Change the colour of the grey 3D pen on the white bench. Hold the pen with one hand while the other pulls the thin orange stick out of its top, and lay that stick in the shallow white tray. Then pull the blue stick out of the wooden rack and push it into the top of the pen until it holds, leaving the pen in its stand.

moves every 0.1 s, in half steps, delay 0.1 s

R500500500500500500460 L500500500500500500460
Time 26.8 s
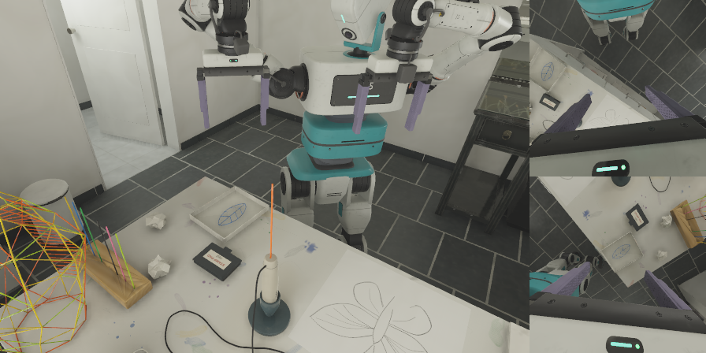C535 R483590434500600500401500485128e454536502 L574590430500600500599500516128e641536461

R503502493498502500460 L500498500500494502460
R508508480494504501460 L498496498504484507460
R513514465488506500500 L495494497507470513500
R518518449484508501460 L493490493510458518460
R523522434480510500461 L491488494511450522460
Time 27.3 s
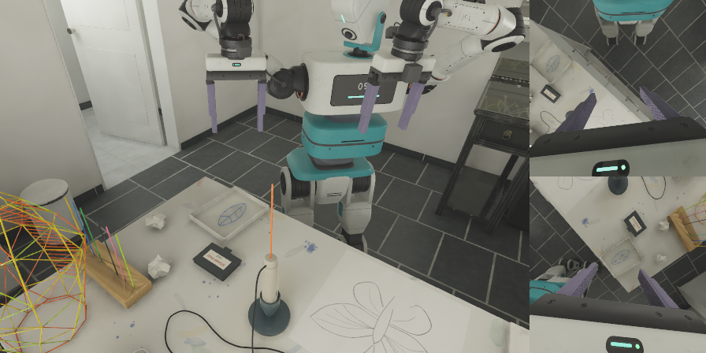C535 R485592428499600494401498488088e454535500 L573589430493600503594506532092e643537461

R527526423476512501500 L491488494511446524460e538500509
R530528418472514502500 L490486492513444524465e539498512
R530528416472514502500e507498462 L488484490513442526500
R530528414472514502500e508500458 L490484490511442526500
R529530412471514500500e509502453 L489486488511444524500
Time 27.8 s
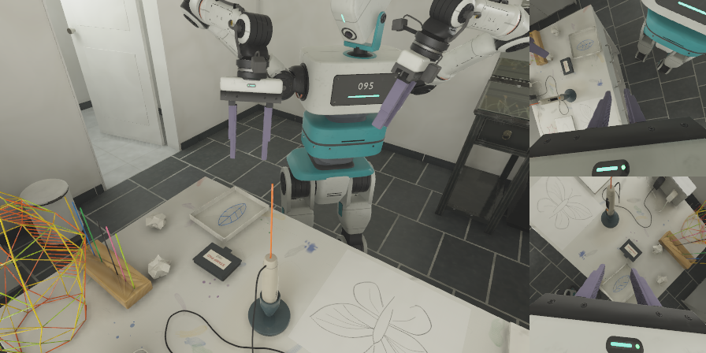C535 R493599407495596472400495501060e457532492 L571585427468595503562518577030e653537463

R532526414470514502500e510504449 L491484487513444524500
R530526416470514502500e511508445 L491484487513444524500
R530528416471514500500e514510440 L493484487511444524500
R530526416471512500500e513518434 L493482487511444526500
R526524419472512502500e513526432 L493484485513444526500
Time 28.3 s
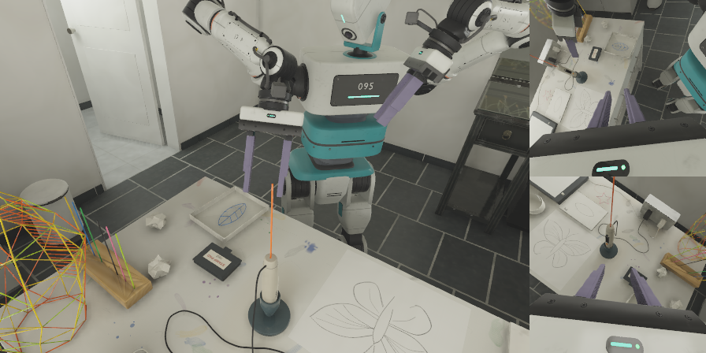C535 R501607384488585449401496516060e462533476 L568581424448585490509517598030e665536470

R524522426474512501500e515530434 L493484485513444524500
R520518437478512500500e515528442 L495486485511448522500
R516514448482510500500e513526453 L498488488508454519500
R512510461484506501500e509522465 L498490492507464515500e494466542
R509508472488504500500e507518474 L497492495506476511500e481456547
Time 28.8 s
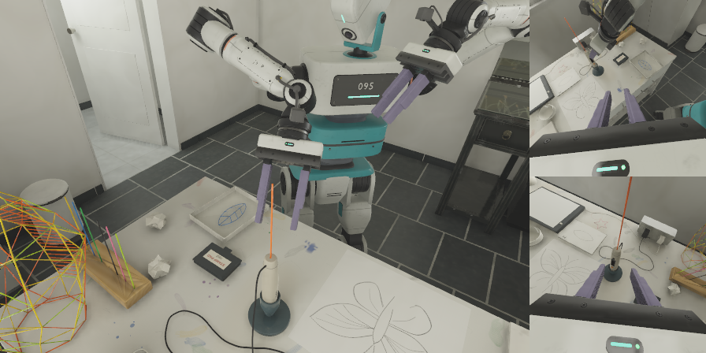C535 R508613366481574435404499526060e467540459 L567577420441575471460504591030e670532480

R505504483e503512485 L497496496503486505500e482466534
L500498498500494502500
R502500498498500500500
L502500500500500500500
hold
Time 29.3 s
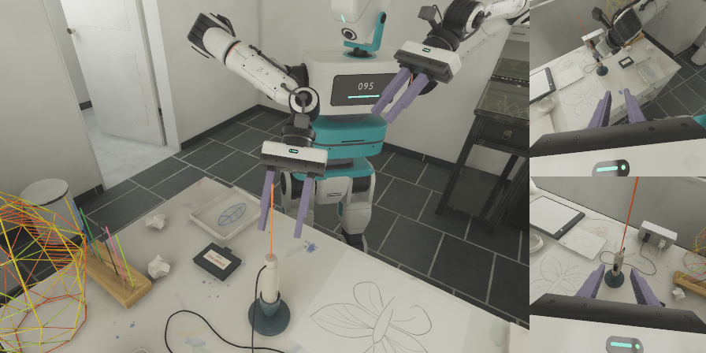C535 R509614363480571432404500528060e468542456 L567576419440573467451500587030e667525487

hold
hold
R498508492
R494518483
R490532471
R489540464
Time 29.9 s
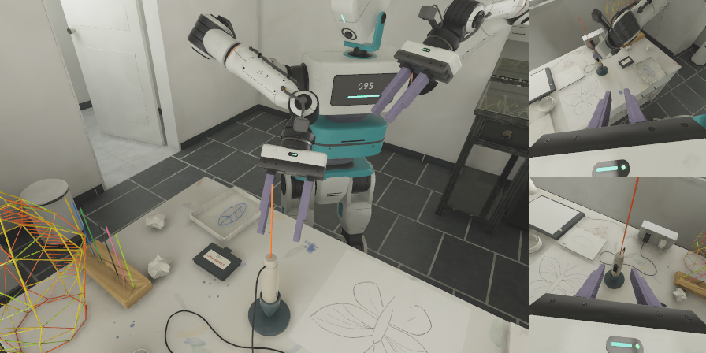C535 R508616361480571432404500528060e468543454 L567576419440573467451500587030e667525487

R485546458
R485548458
R486544462
R489534467
R493524477
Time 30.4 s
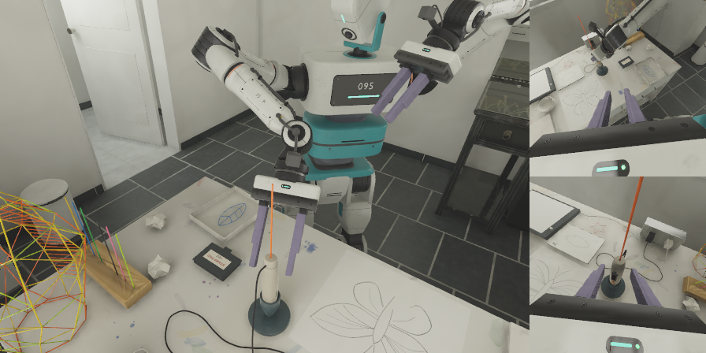C535 R504628351480571432404500528060e471549447 L567576419441573467451500587030e667525487

R495516485
R498508492
hold
hold
R500500500500500500460
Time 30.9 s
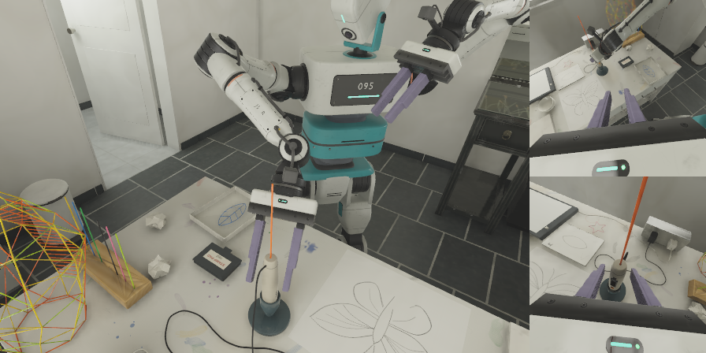C535 R503632347480571432404500528060e473551444 L567576419440573467451500587030e667525487

R498500500500500500460
R498500500500500500460
hold
R500500500500500500460
R500500500500500500468
hold
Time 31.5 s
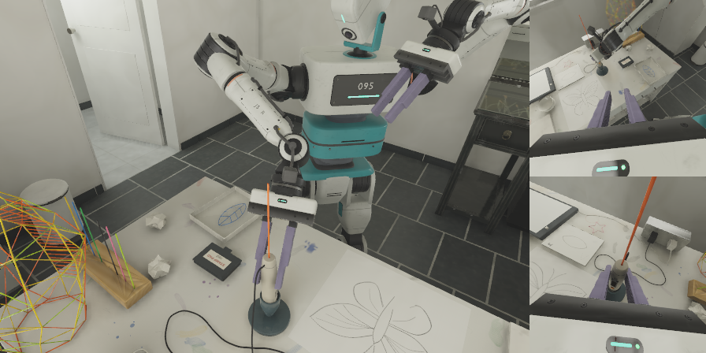C535 R503632347480571432404500528031e473551445 L567576419440573467451500587030e667525487

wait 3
R500480500
R500456500
R502432500
R500420502
R498420509500496508500e491478524
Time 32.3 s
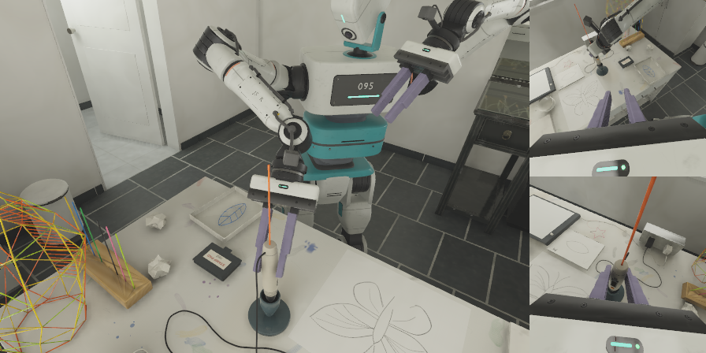C535 R503621347481571432404500528031e472548447 L567576419440573467451500587030e667525487

R497432517498488519500e482492522
R497460527496482531500e482494520
R495486538494476542500
R494500542495472546500 L500500500
R497504544495472546500
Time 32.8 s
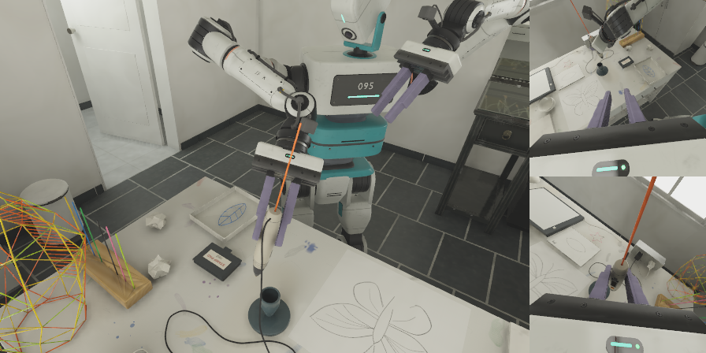C535 R502609354474562426404475512031e468544453 L567576419440573467451500587030e667525486

R496504542495472546500
R496506542495472546500
R497506544495472546500e476514513
R499506543495472546500e474520511 L498500498
R500504541495472546500 L489506494
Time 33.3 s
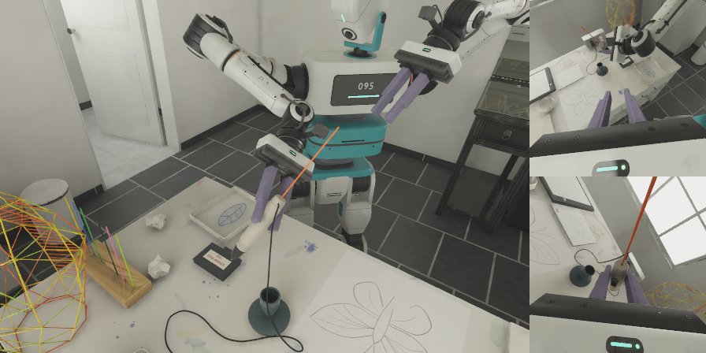C535 R501610366473545415424436490031e464543458 L567576419440573467451500587030e667525486

R500504541495472546500 L480512490
R500504539494476540500 L470516484e468492484
R499504533495478534500 L465518480e463492481
R499504525497484527500 L470516484e470496484
R501502516500490518500 L481510488e479500488
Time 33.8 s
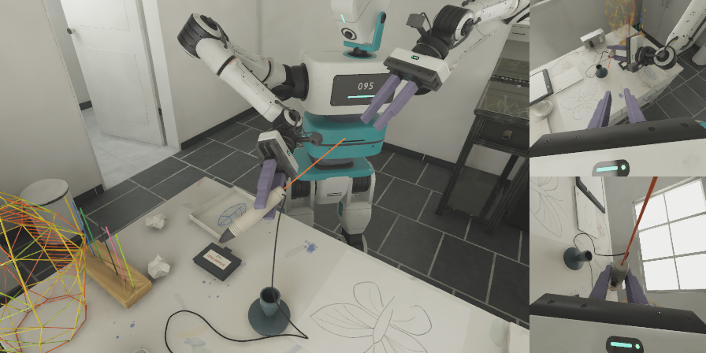C535 R501611376480531407457412480031e461544462 L560580416441573467451500587030e661524483

R502500508500496508500 L491504494e489500494
hold
hold
hold
hold
hold
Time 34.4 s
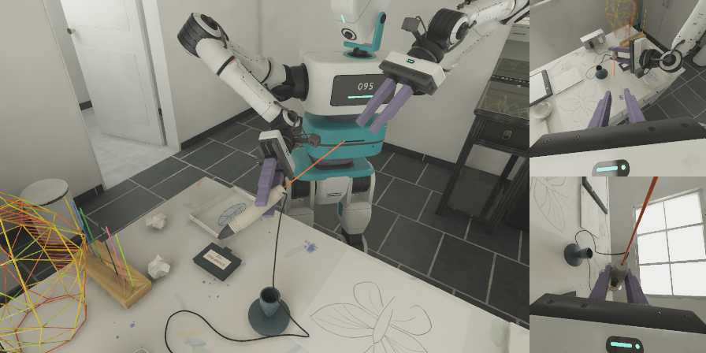C535 R502611378481530406463410479031e460544463 L558581414440573467451500587030e658524481

L489506494
L477512486502500500500
L460518475502500498500
L447524470502502498500
L440526465502502498500
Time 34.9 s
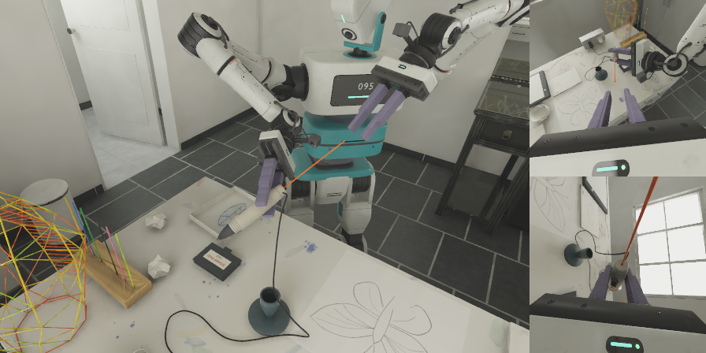C535 R502611378480530406462410479031e460544462 L551584411441574468452500588030e653525477

L440526465502500498500
L447524468502500498500
R500500500 L454520473500500498500e446514476
L465514480e460510486
L479510488500500500500e476508491
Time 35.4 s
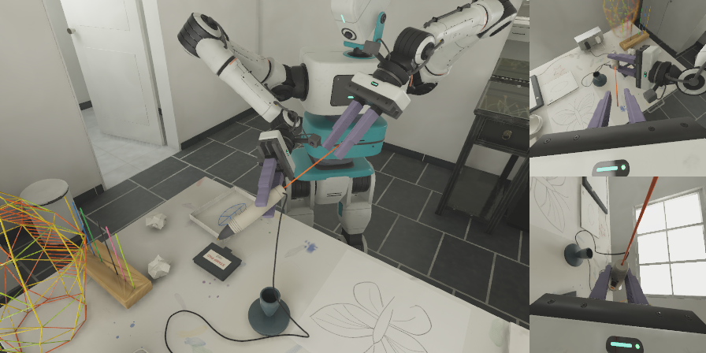C535 R502611378481530407462410479031e461544462 L537590402443576470452500588030e637530467

L491504494
L498502498
hold
L502500500498500500470
hold
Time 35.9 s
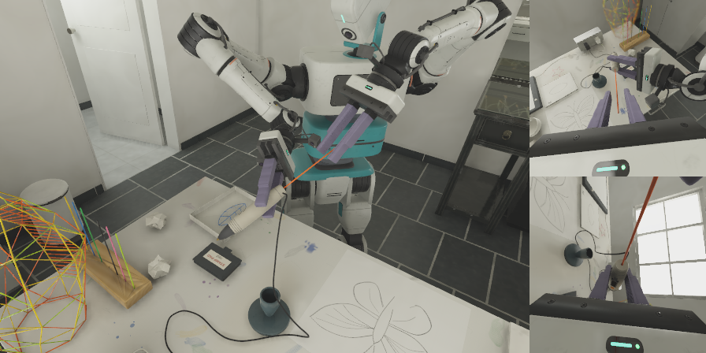C535 R502611378481530406462410479031e460544462 L535591401443576470452499588030e633531465

L500498500500500500500
hold
hold
hold
hold
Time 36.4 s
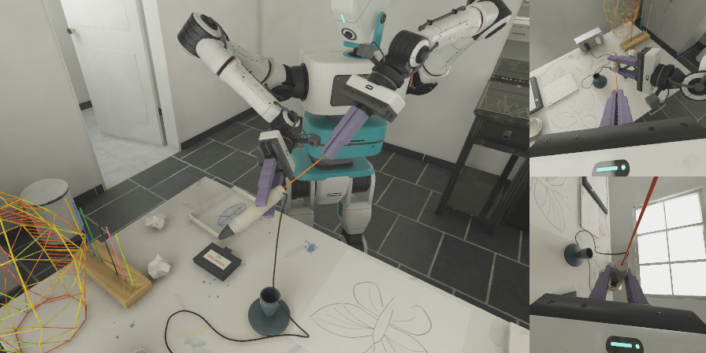C535 R502611378481530406462410479031e460544462 L535591401443576469452500588003e633531466

hold
R477512488 L561464530
R459524478 L612434559
R453528481 L594440552
L533480522
hold
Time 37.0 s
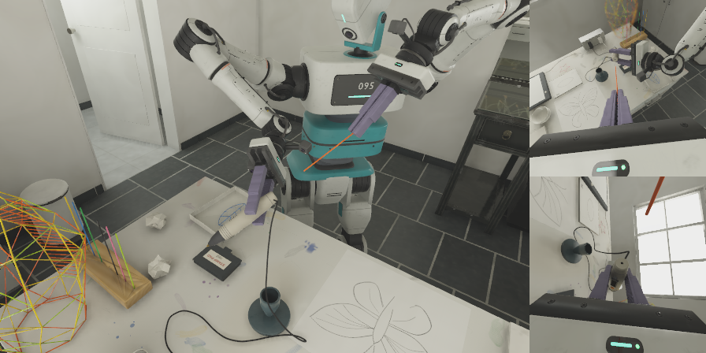C535 R496615375481529406463410479031e456548464 L551582409442575468452500588003e649525474

R498500498
hold
R500498502
hold
hold
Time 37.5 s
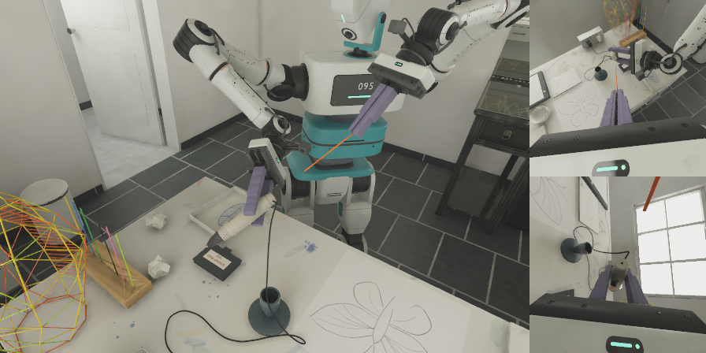C535 R496615375481530407463410479031e457548464 L550582409443576469453500588003e649526474

hold
L506520501
R500500498 L512546500e509506496
R497496486500506492500 L522576498e516512491
R492490473502512481500 L526596499500502502500e519518484
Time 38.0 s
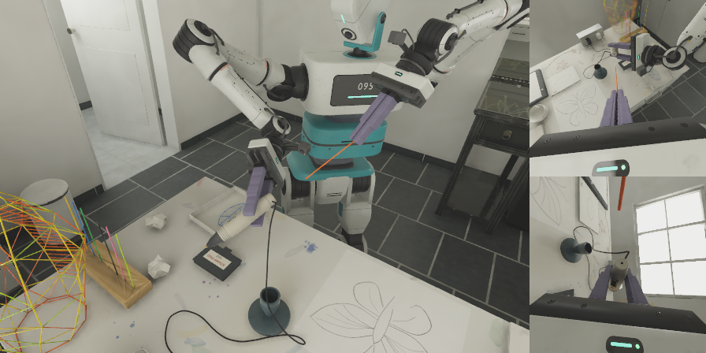C535 R495615374480530407462410479031e457548464 L552589409443576469452500588003e650526474

R489488457504518469500 L521610504501502504500e516526476
R487484446504524458500 L506614509503502504500e504530469
R491482445505528454500 L476608521504506507500e486534460
R498480451505528452500 L445596532505510513500e468538453
R508480458505530452500 L420576539506510517500e455542450
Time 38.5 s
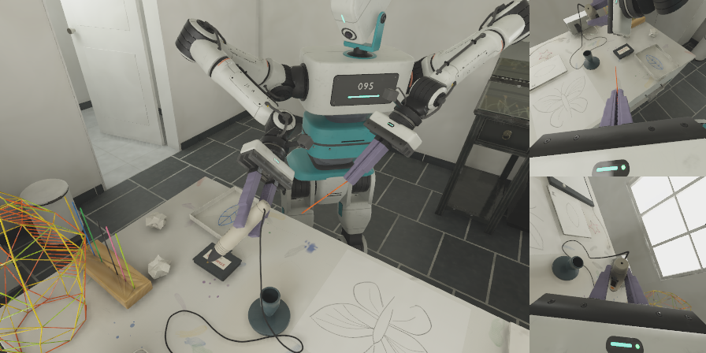C535 R493611361473542413429430488031e459547462 L552618412437573474456495590003e652534466

R515480462505530452500 L405558544506510517500
R522482467505528452500 L397548545508512519500
R525484472504528450500 L393546546508514519500
R527484474504530450500 L395544546506512519500
R527486474505528452500 L395544546506512521500
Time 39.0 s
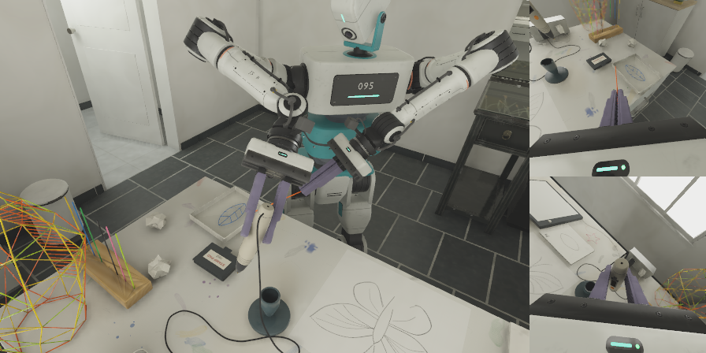C535 R498606352474559424405470510031e465545456 L524634424424563486469483593003e638548452

R526496476504526458500 L395544546506512521500
R522510479503522465500 L399542543506512519500
R514524489502512479500 L408538539506510517500
R504530497 L421532534505508515500
R498520500 L444524524502506512500
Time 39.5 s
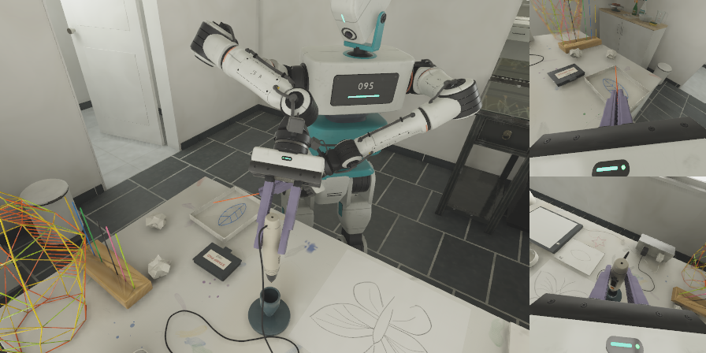C535 R504608347480569431404500528031e470546450 L497646436413549498483473595003e623574444

L464516515501504506500
R500502502500500500500 L481508508501502504500
hold
R500500500
hold
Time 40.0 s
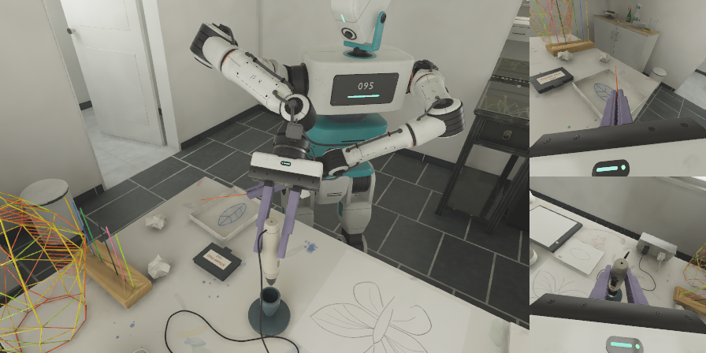C535 R504610347480569430404500528031e470547450 L490649439411545501487471595003e619587444

hold
R500512500 L500504500
R500530500 L500510498
R500550500 L500518498
R498560500500500498500 L502524498
R500560500 L502526498
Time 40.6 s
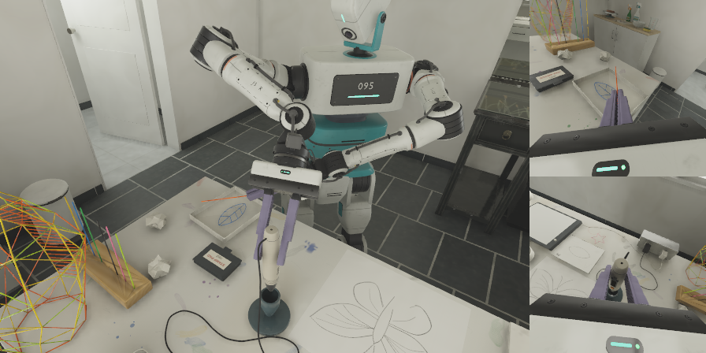C535 R503617347480569430404499528031e470549448 L490651439411545501487471595003e619590444

R500554500 L500526498
R500542500 L500524498
R500530500 L500520498
R500522500 L500514498500498498500
R500518500500500500525 L500510498500498498515
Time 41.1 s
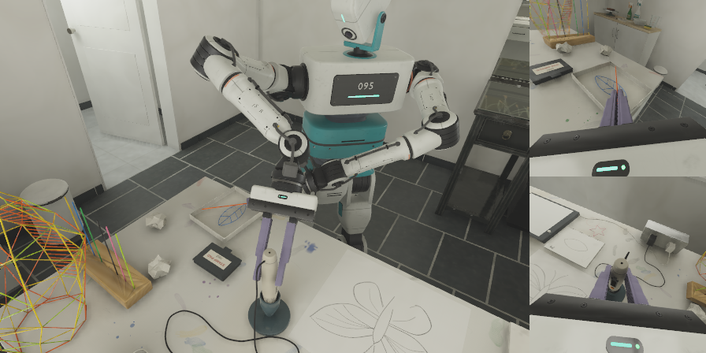C535 R503630347480569430404500527031e470553445 L490657438411545501487471595003e619597445

L500504500500500500500
hold
R500500500
hold
hold
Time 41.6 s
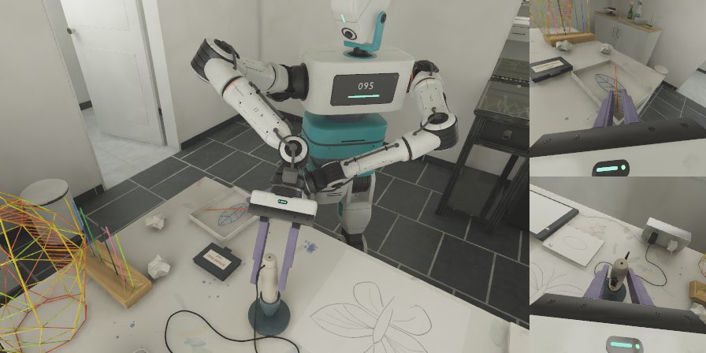C535 R503632347480569430404500527054e471554444 L490659438411545501486471595018e618597445

hold
hold
hold
hold
hold
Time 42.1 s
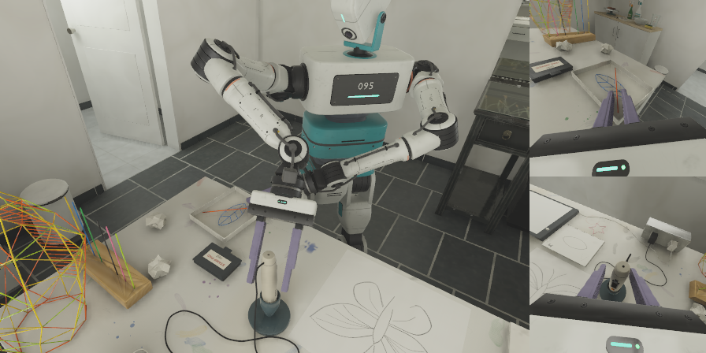C535 R503632347480569430404500527056e471554444 L490659438411545501486471595018e618597445

hold
hold
hold
hold
hold
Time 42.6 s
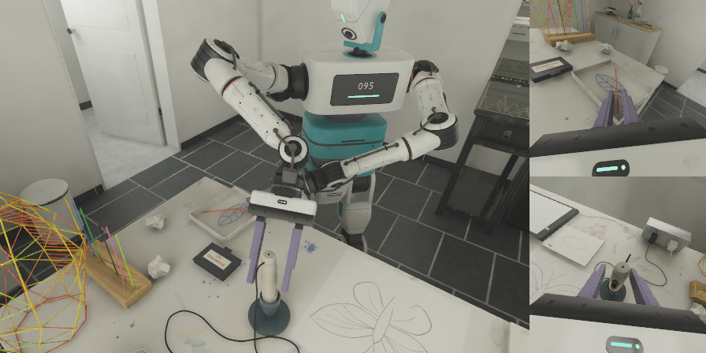C535 R503632347480569430404500527056e471554444 L490659438411545501486471595018e618597445

hold
hold
hold
hold
hold
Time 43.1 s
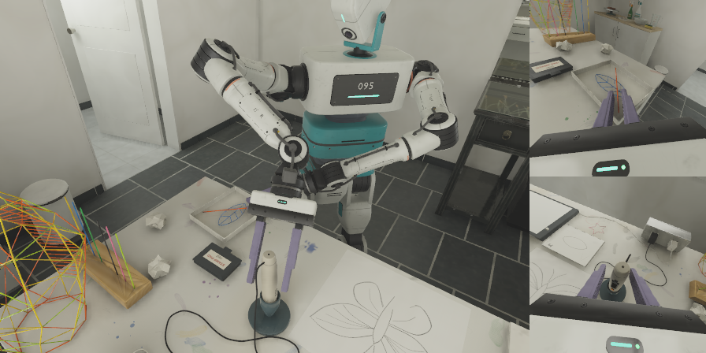C535 R503632347480569430404500527056e471554444 L490659438411545501486471595018e618597445

hold
hold
hold
hold
hold
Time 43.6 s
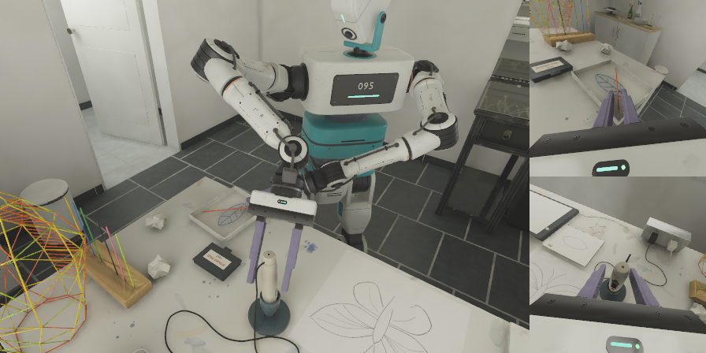C535 R503632347480569430404500527056e471554444 L490659438411545501486471595018e618597445

hold
hold
hold
hold
hold
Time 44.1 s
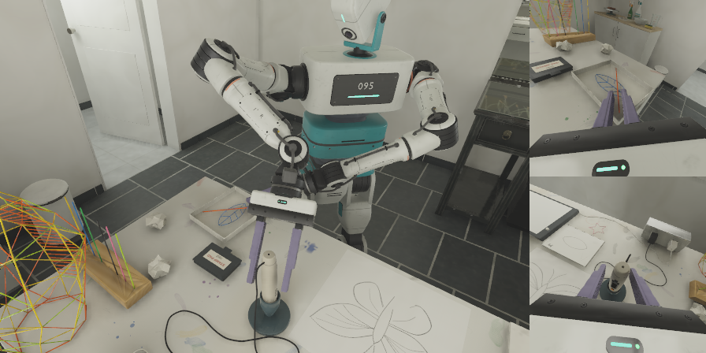C535 R503632347480569430404500527056e471554444 L490659438411545501486471595018e618597445

hold
hold
hold
hold
hold
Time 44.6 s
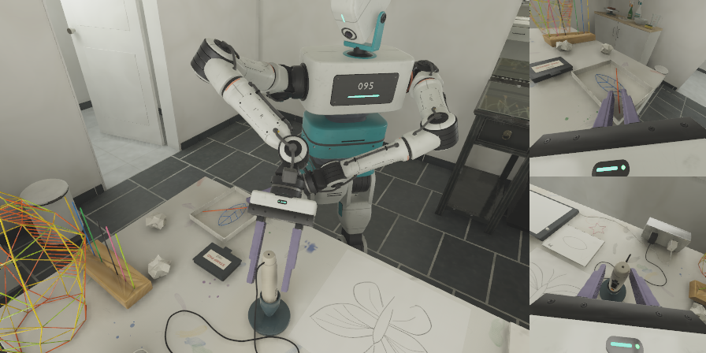C535 R503632347480569430404500527056e471554444 L490659438411545501486471595018e618597445

hold
hold
hold
hold
hold
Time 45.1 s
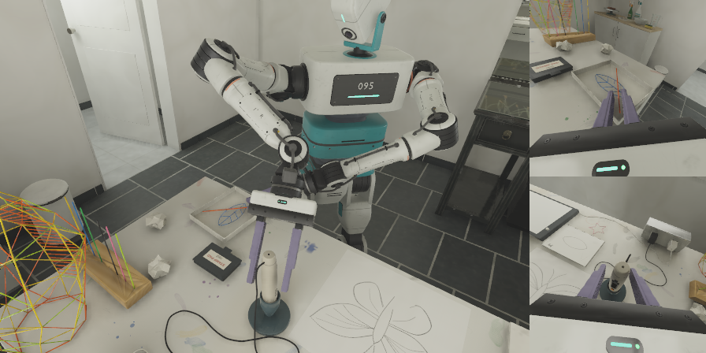C535 R503632347480569430404500527056e471554444 L490659438411545501486471595018e618597445

hold
hold
hold
hold
hold
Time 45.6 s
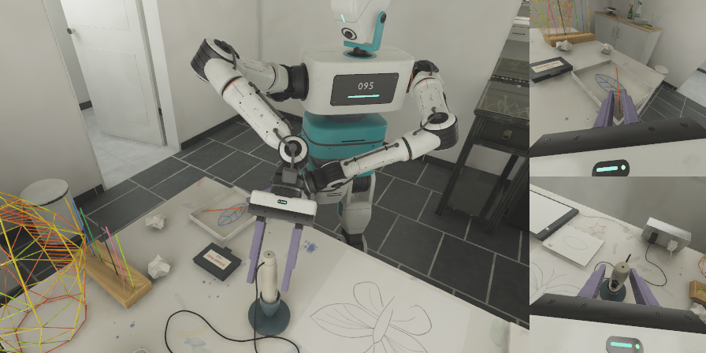C535 R503632347480569430404500527056e471554444 L490659438411545501486471595018e618597445

hold
hold
hold
hold
hold
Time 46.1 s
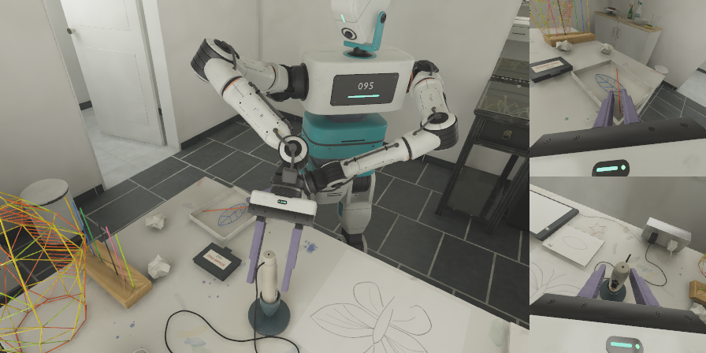C535 R503632347480569430404500527056e471554444 L490659438411545501486471595018e618597445

hold
hold
hold
hold
hold
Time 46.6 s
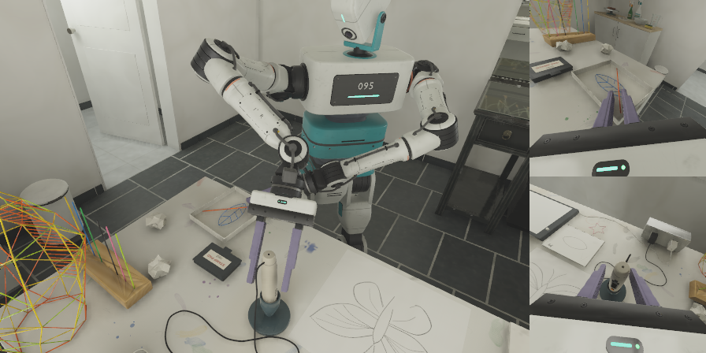C535 R503632347480569430404500527056e471554444 L490659438411545501486471595018e618597445

hold
hold
hold
hold
hold
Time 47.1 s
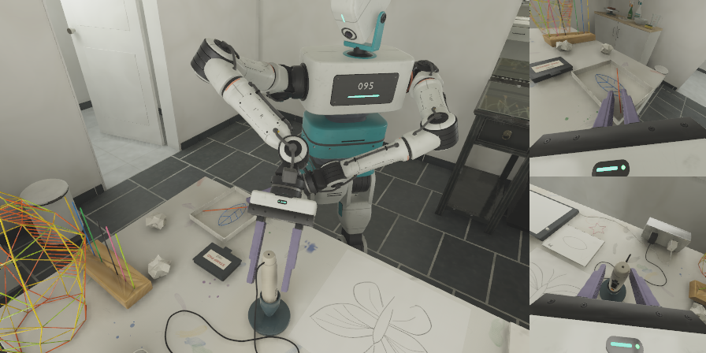C535 R503632347480569430404500527056e471554444 L490659438411545501486471595018e618597445

hold
hold
hold
hold
hold
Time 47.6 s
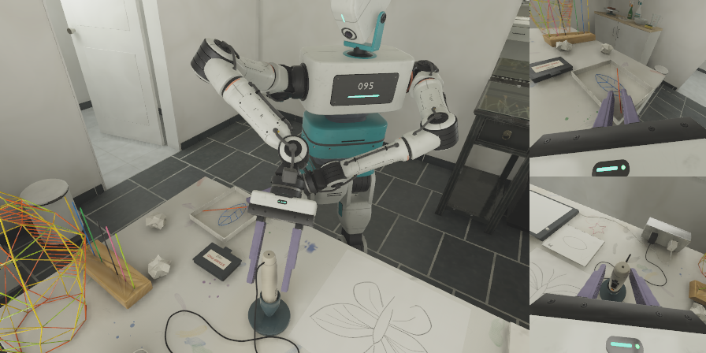C535 R503632347480569430404500527056e471554444 L490659438411545501486471595018e618597445

hold
hold
hold
R501498504
R505486515
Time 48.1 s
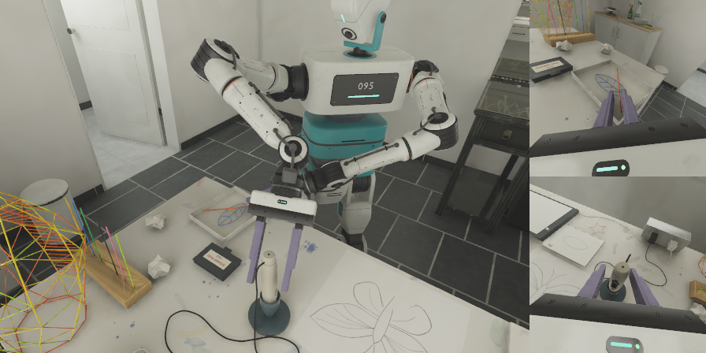C535 R503632347480569430404500527056e471554444 L490659438411545501486471595018e618597445

R508470529 L502498500
R506452552500502500500 L508480500
R494446569500504500500 L516458499
R454464566500510500500 L527434494
R414490558502514500462 L540418488
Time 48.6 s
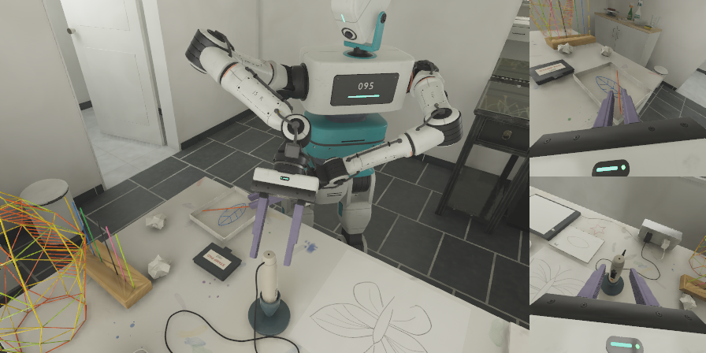C535 R504623357480569430404501529056e466550452 L492654438411545501486471595018e620592444

R393508548502516500500e429540563 L551416469498498500500
R388516543502518500500 L557424450494496499500
R386518541502518502500 L564434432492496500500
R386516541502518502500 L564442424490496500500e570488504
R388516541500518500500 L565450419490494500500e567496507
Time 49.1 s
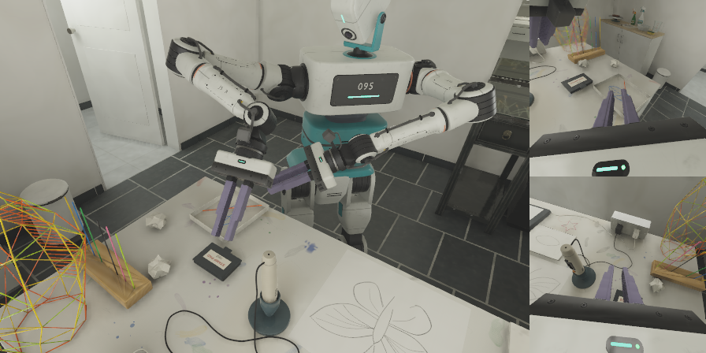C535 R476624371470570435409501542018e447560469 L506633427411545496483475595018e636576443

R386518543500518500500 L565448419490494502500e559496508
R388518543500518502500 L565450419490494500500e553498510
R390518541500518502500e491648555 L565448419490494500500
R386518541502518502500 L565450419492494500500
R382518544502518502500 L567448419490494500500
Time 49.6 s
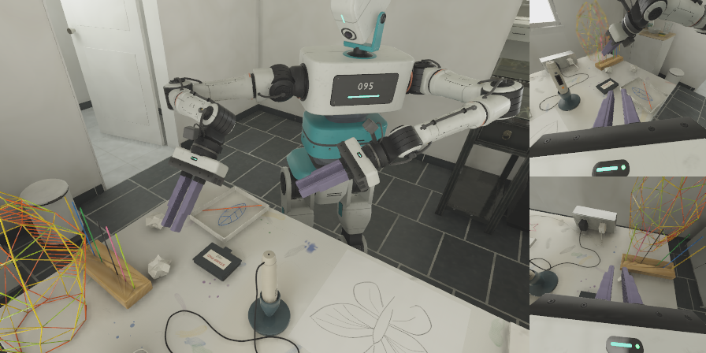C535 R446628382461570440417502555018e437595487 L525619406411544487478485596018e652575446

R384516544500518502500 L565448419490492500500
R386516543501520504500 L565450419490492500500
R398514539503518504500e508524527 L566448421490494500500
R415512532502514502500e504512520 L566450421490494500500
R437508523500510502500e503510514 L557454429492494500500
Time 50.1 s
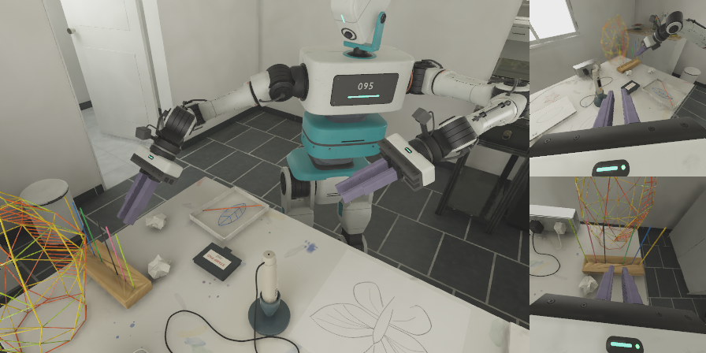C535 R417633393452571448426500568018e441614497 L543604384413543477472494596018e659576448

R458504517500508500500 L549460439492494502500
R477500509 L536470454494496501500
L524482469496496501500
L511490485
R500500500
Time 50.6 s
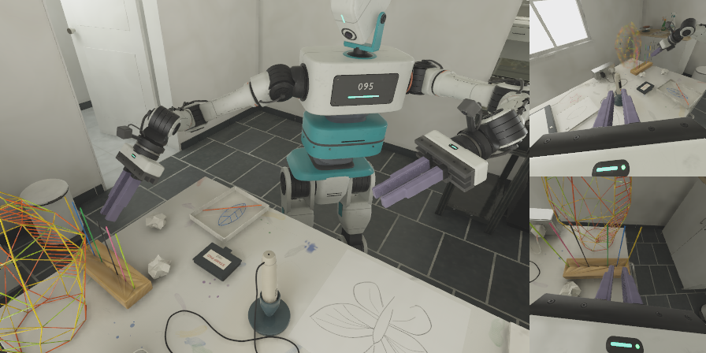C535 R407634397450571451430500571018e442616499 L556595369413541471468499595018e659576448

hold
hold
hold
hold
hold
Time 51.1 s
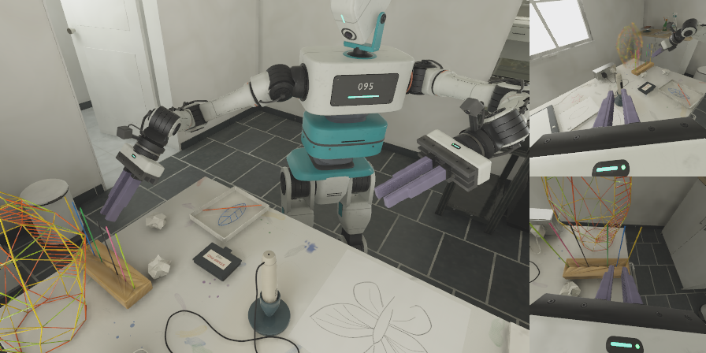C535 R407634397450571451430500572018e442616499 L556594369414541470468500595018e659576448

hold
R495508495
R487518488
R480528482
R474534475498500502500
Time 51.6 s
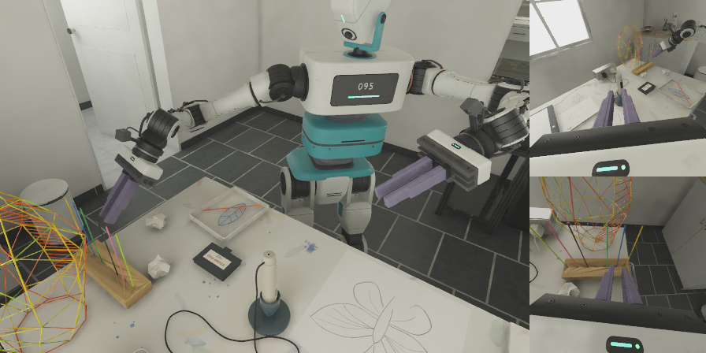C535 R405636396450571451430500572018e441615499 L556594369414541470467500595018e659576448

R470540471
R470542471
R472538475
R477532478
R485522485e496486489
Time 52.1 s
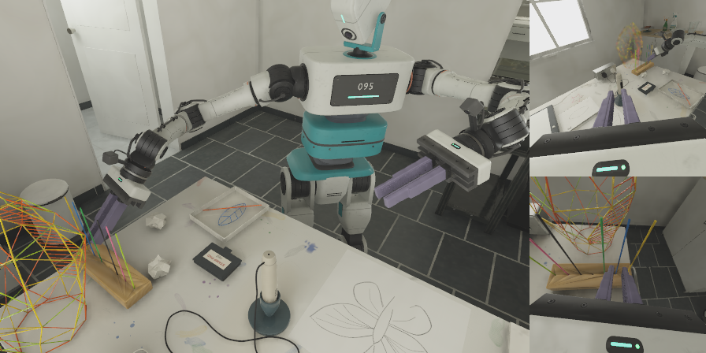C535 R398647388449570451430500572018e441613495 L556594369414541470467500595018e659576448

R490514490
hold
hold
R500500500
R500500500500500500482
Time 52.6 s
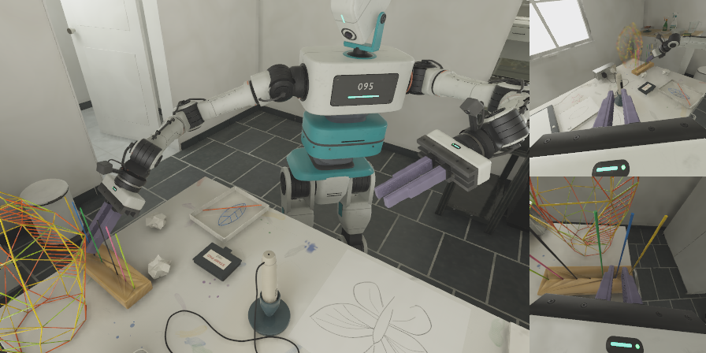C535 R395651386449570450430500572018e440611493 L556594369414541470467500595018e659576448

hold
hold
R500500500
hold
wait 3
R500486500
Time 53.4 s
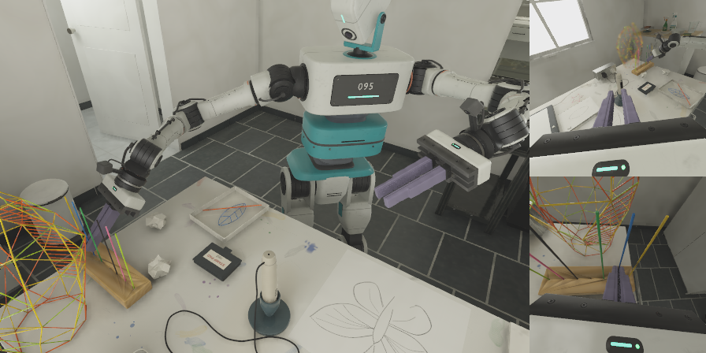C535 R395650386449570450430500572003e440611493 L556594369414541470467500595018e659576448

R500470500
R502460502
R505458503
R518454517
R535448530
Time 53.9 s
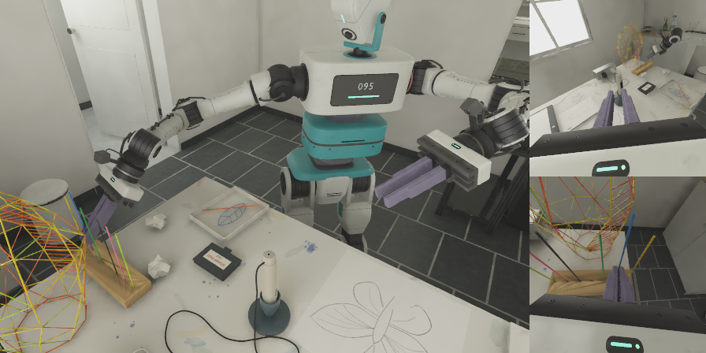C535 R396643386449570450430500571003e440610493 L556594369414541470467500595018e659576448

R556438534500498500500
R575430528500496500500
R592440502502490500500e493476493
R604452471502486498500
R609460451500484498500
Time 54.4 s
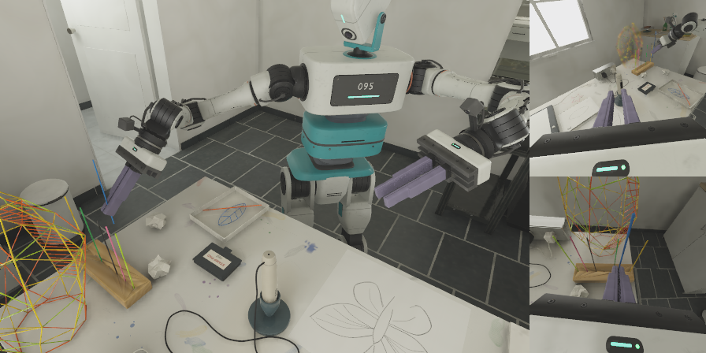C535 R413626392451570448427500569003e440611495 L556594369414541470468500595018e659576448

R608462448500482498500 L502502498
R610464447500482498500
R610464447497482496500
R610464447497482496500
R610464447499482496500e527374452
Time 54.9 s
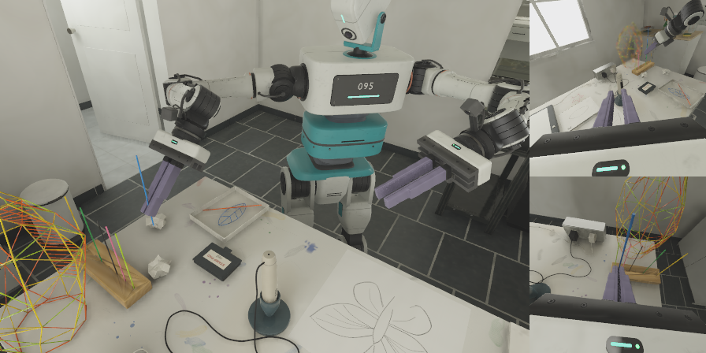C535 R442616379459570441418501557003e437585484 L556595368414541470467500595018e659576448

R610464447499482496500e538394447
R611464445499480496500e544414446
R609464445498480498500
R610464447498482498500
R608464448498482498500
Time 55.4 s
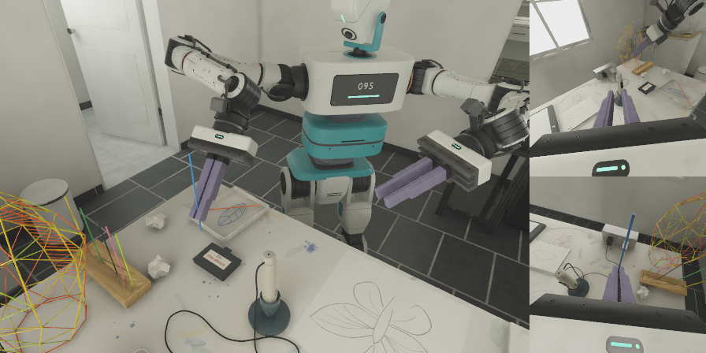C535 R472606365471570435410502543003e449556470 L556594368414541470467500595018e659576448

R604464448499482496500
R591470457499484496500
R574478464498488498500
R552496475498492500500
R530516486
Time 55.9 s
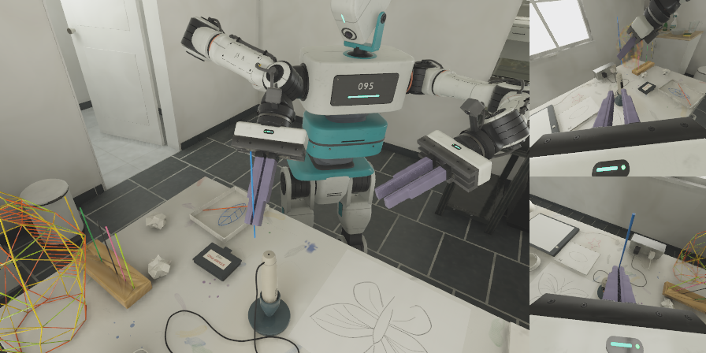C535 R498598352481570431405504530003e464544457 L556594368414541470467500595018e659576448

R513526493500498498500
R504528497
R498518500
hold
hold
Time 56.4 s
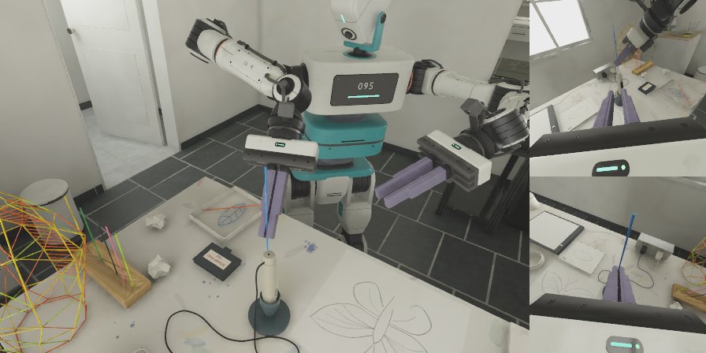C535 R502603350483570431404504528003e466545454 L556594368414541470467500595018e659576448

hold
R500500500
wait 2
R504502501
R506506501
R504514501
R502518500
R500512500
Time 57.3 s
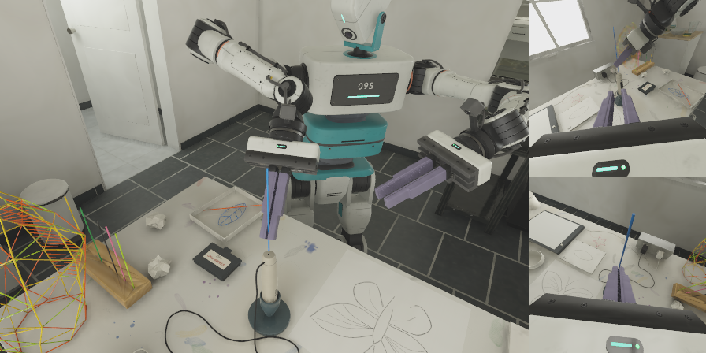C535 R503605351483570431404504528003e467545454 L556594368414541470467500595018e659576448

hold
hold
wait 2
R498502500
R498504500
R500508500
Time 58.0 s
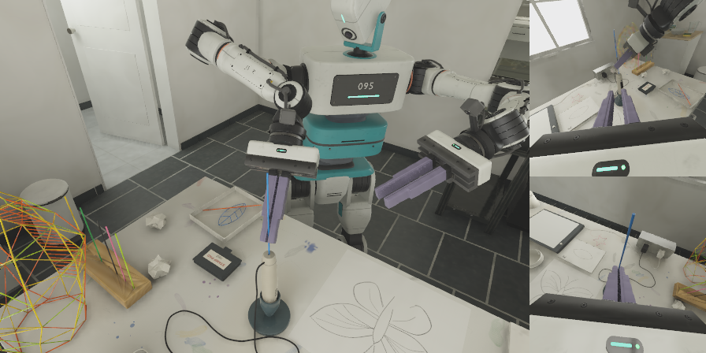C535 R503606351483570431404504528003e467546454 L556594368414541470467500595018e659576448

R500512500
R500514500
R500512500
R500510500
R500512500
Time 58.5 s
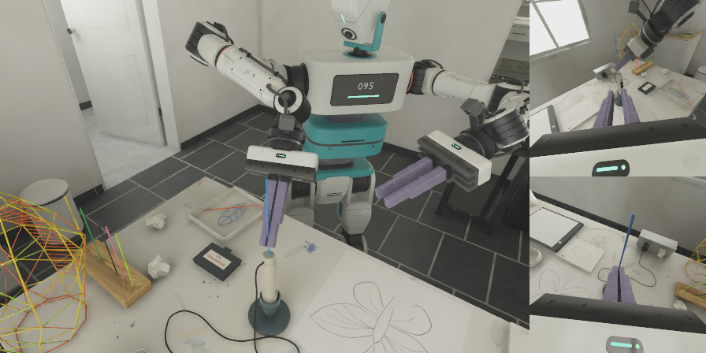C535 R503609351483570431404504528003e466546453 L556594368414541470467500595018e659576448

R500516500
R500522500
R498502498502500500500
R498502498
hold
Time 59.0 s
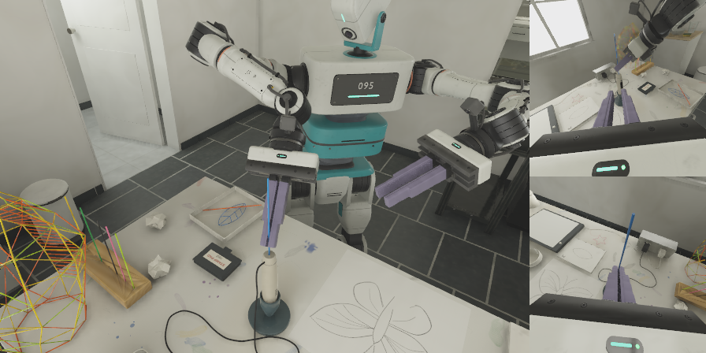C535 R503609351483570430404504528003e466546453 L556594369414541470467500595018e659576448

R500502502
hold
hold
R500498500
R500494500
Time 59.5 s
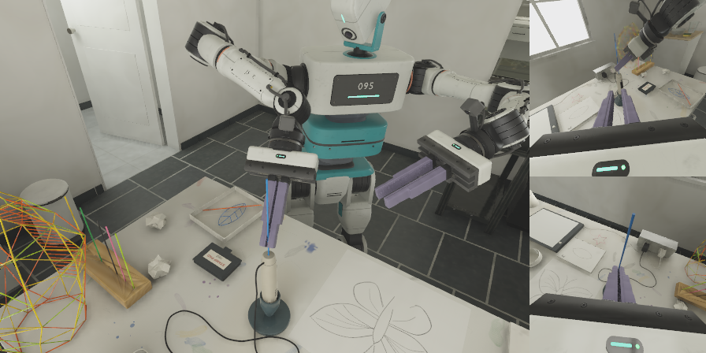C535 R503609351483570430404504528003e466546453 L556594368414541470467500595018e659576448

R500490500
R500488502
hold
R500498500
hold
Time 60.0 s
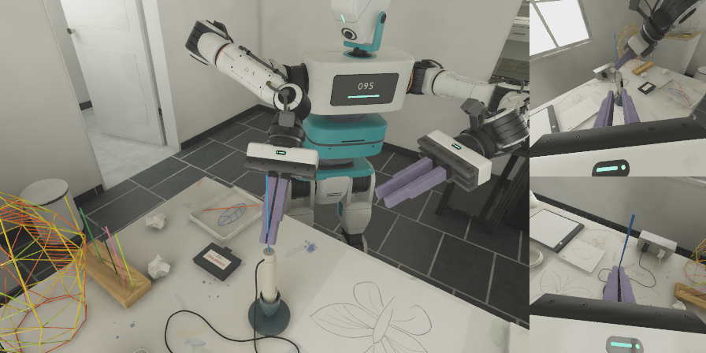C535 R503607351483570431404504528003e466546454 L556594368414541470467500595018e659576448

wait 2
R500502500
R500506500
R500508500
R500506500500500502540
R500504500500500502540
R500502500500500500540
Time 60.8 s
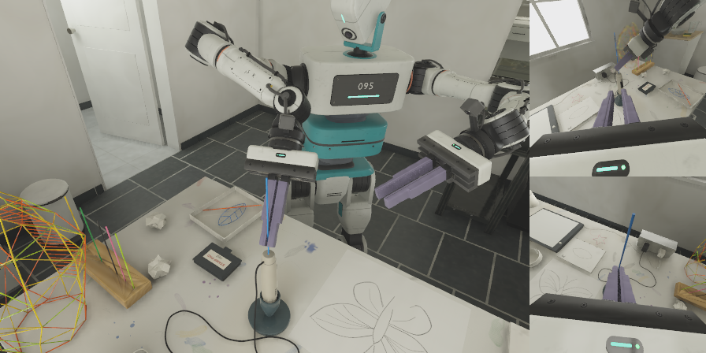C535 R503609351483570431404504528003e467546453 L556594368414541470467500595018e659576448

R500500500500500500540
R500500500500500500540
R500500500500500500520
hold
hold
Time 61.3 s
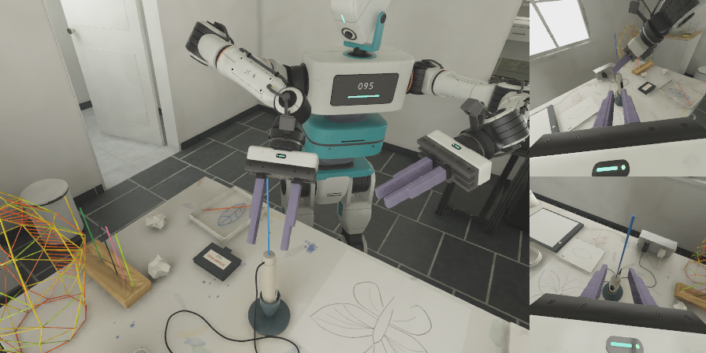C535 R503609351483570431404504528050e467546453 L556594368414541470467500595018e659576448

R500498502
R504488511
R507476525
R510462541
R513452554
R515450564
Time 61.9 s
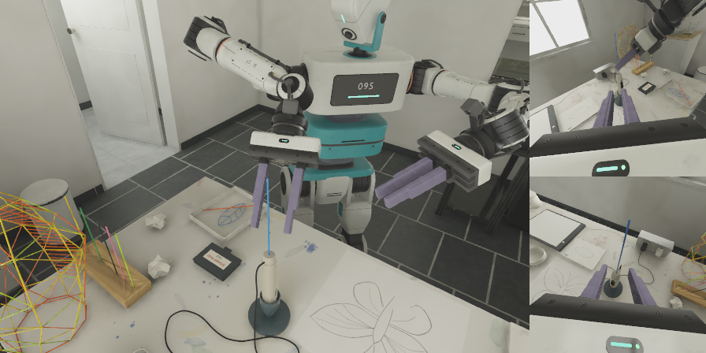C535 R505602357483570430404504528050e465544457 L556594368414541470468500595018e659576448

R516454570
R515460566
R515466556
R512476540
R508484527
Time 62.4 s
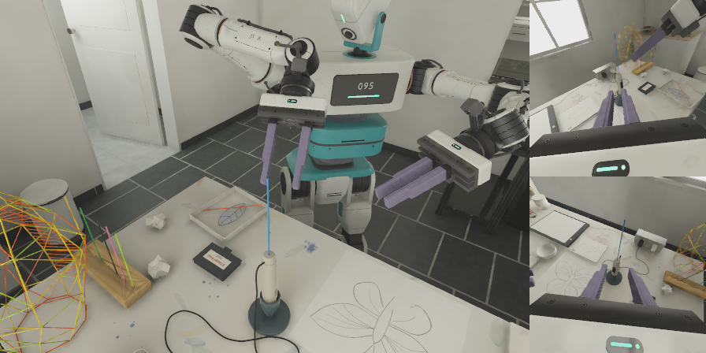C535 R509591374483569430404504528050e461540467 L556594368414541471468500595018e659576448

R503494514
R501498504
hold
hold
hold
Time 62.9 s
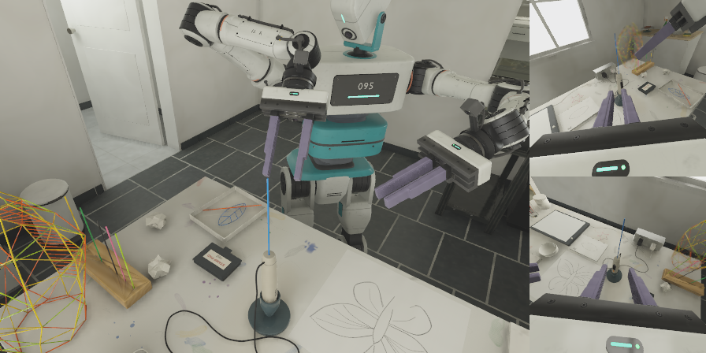C535 R509590377483570430404504528050e461539469 L556594368414541470467500595018e659576448

hold
hold
hold
hold
hold
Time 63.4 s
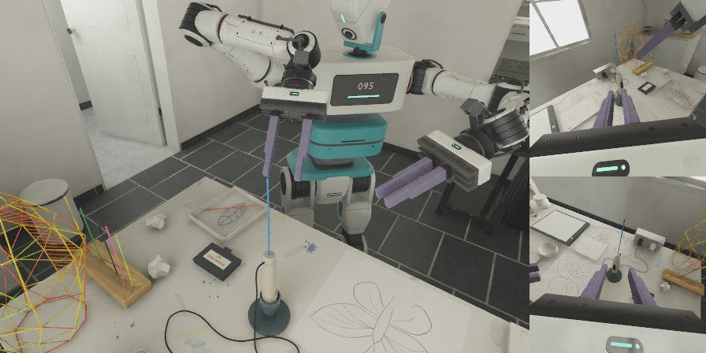C535 R509590377483570430404504528050e461539468 L556594368414541470467500595018e659576448

done
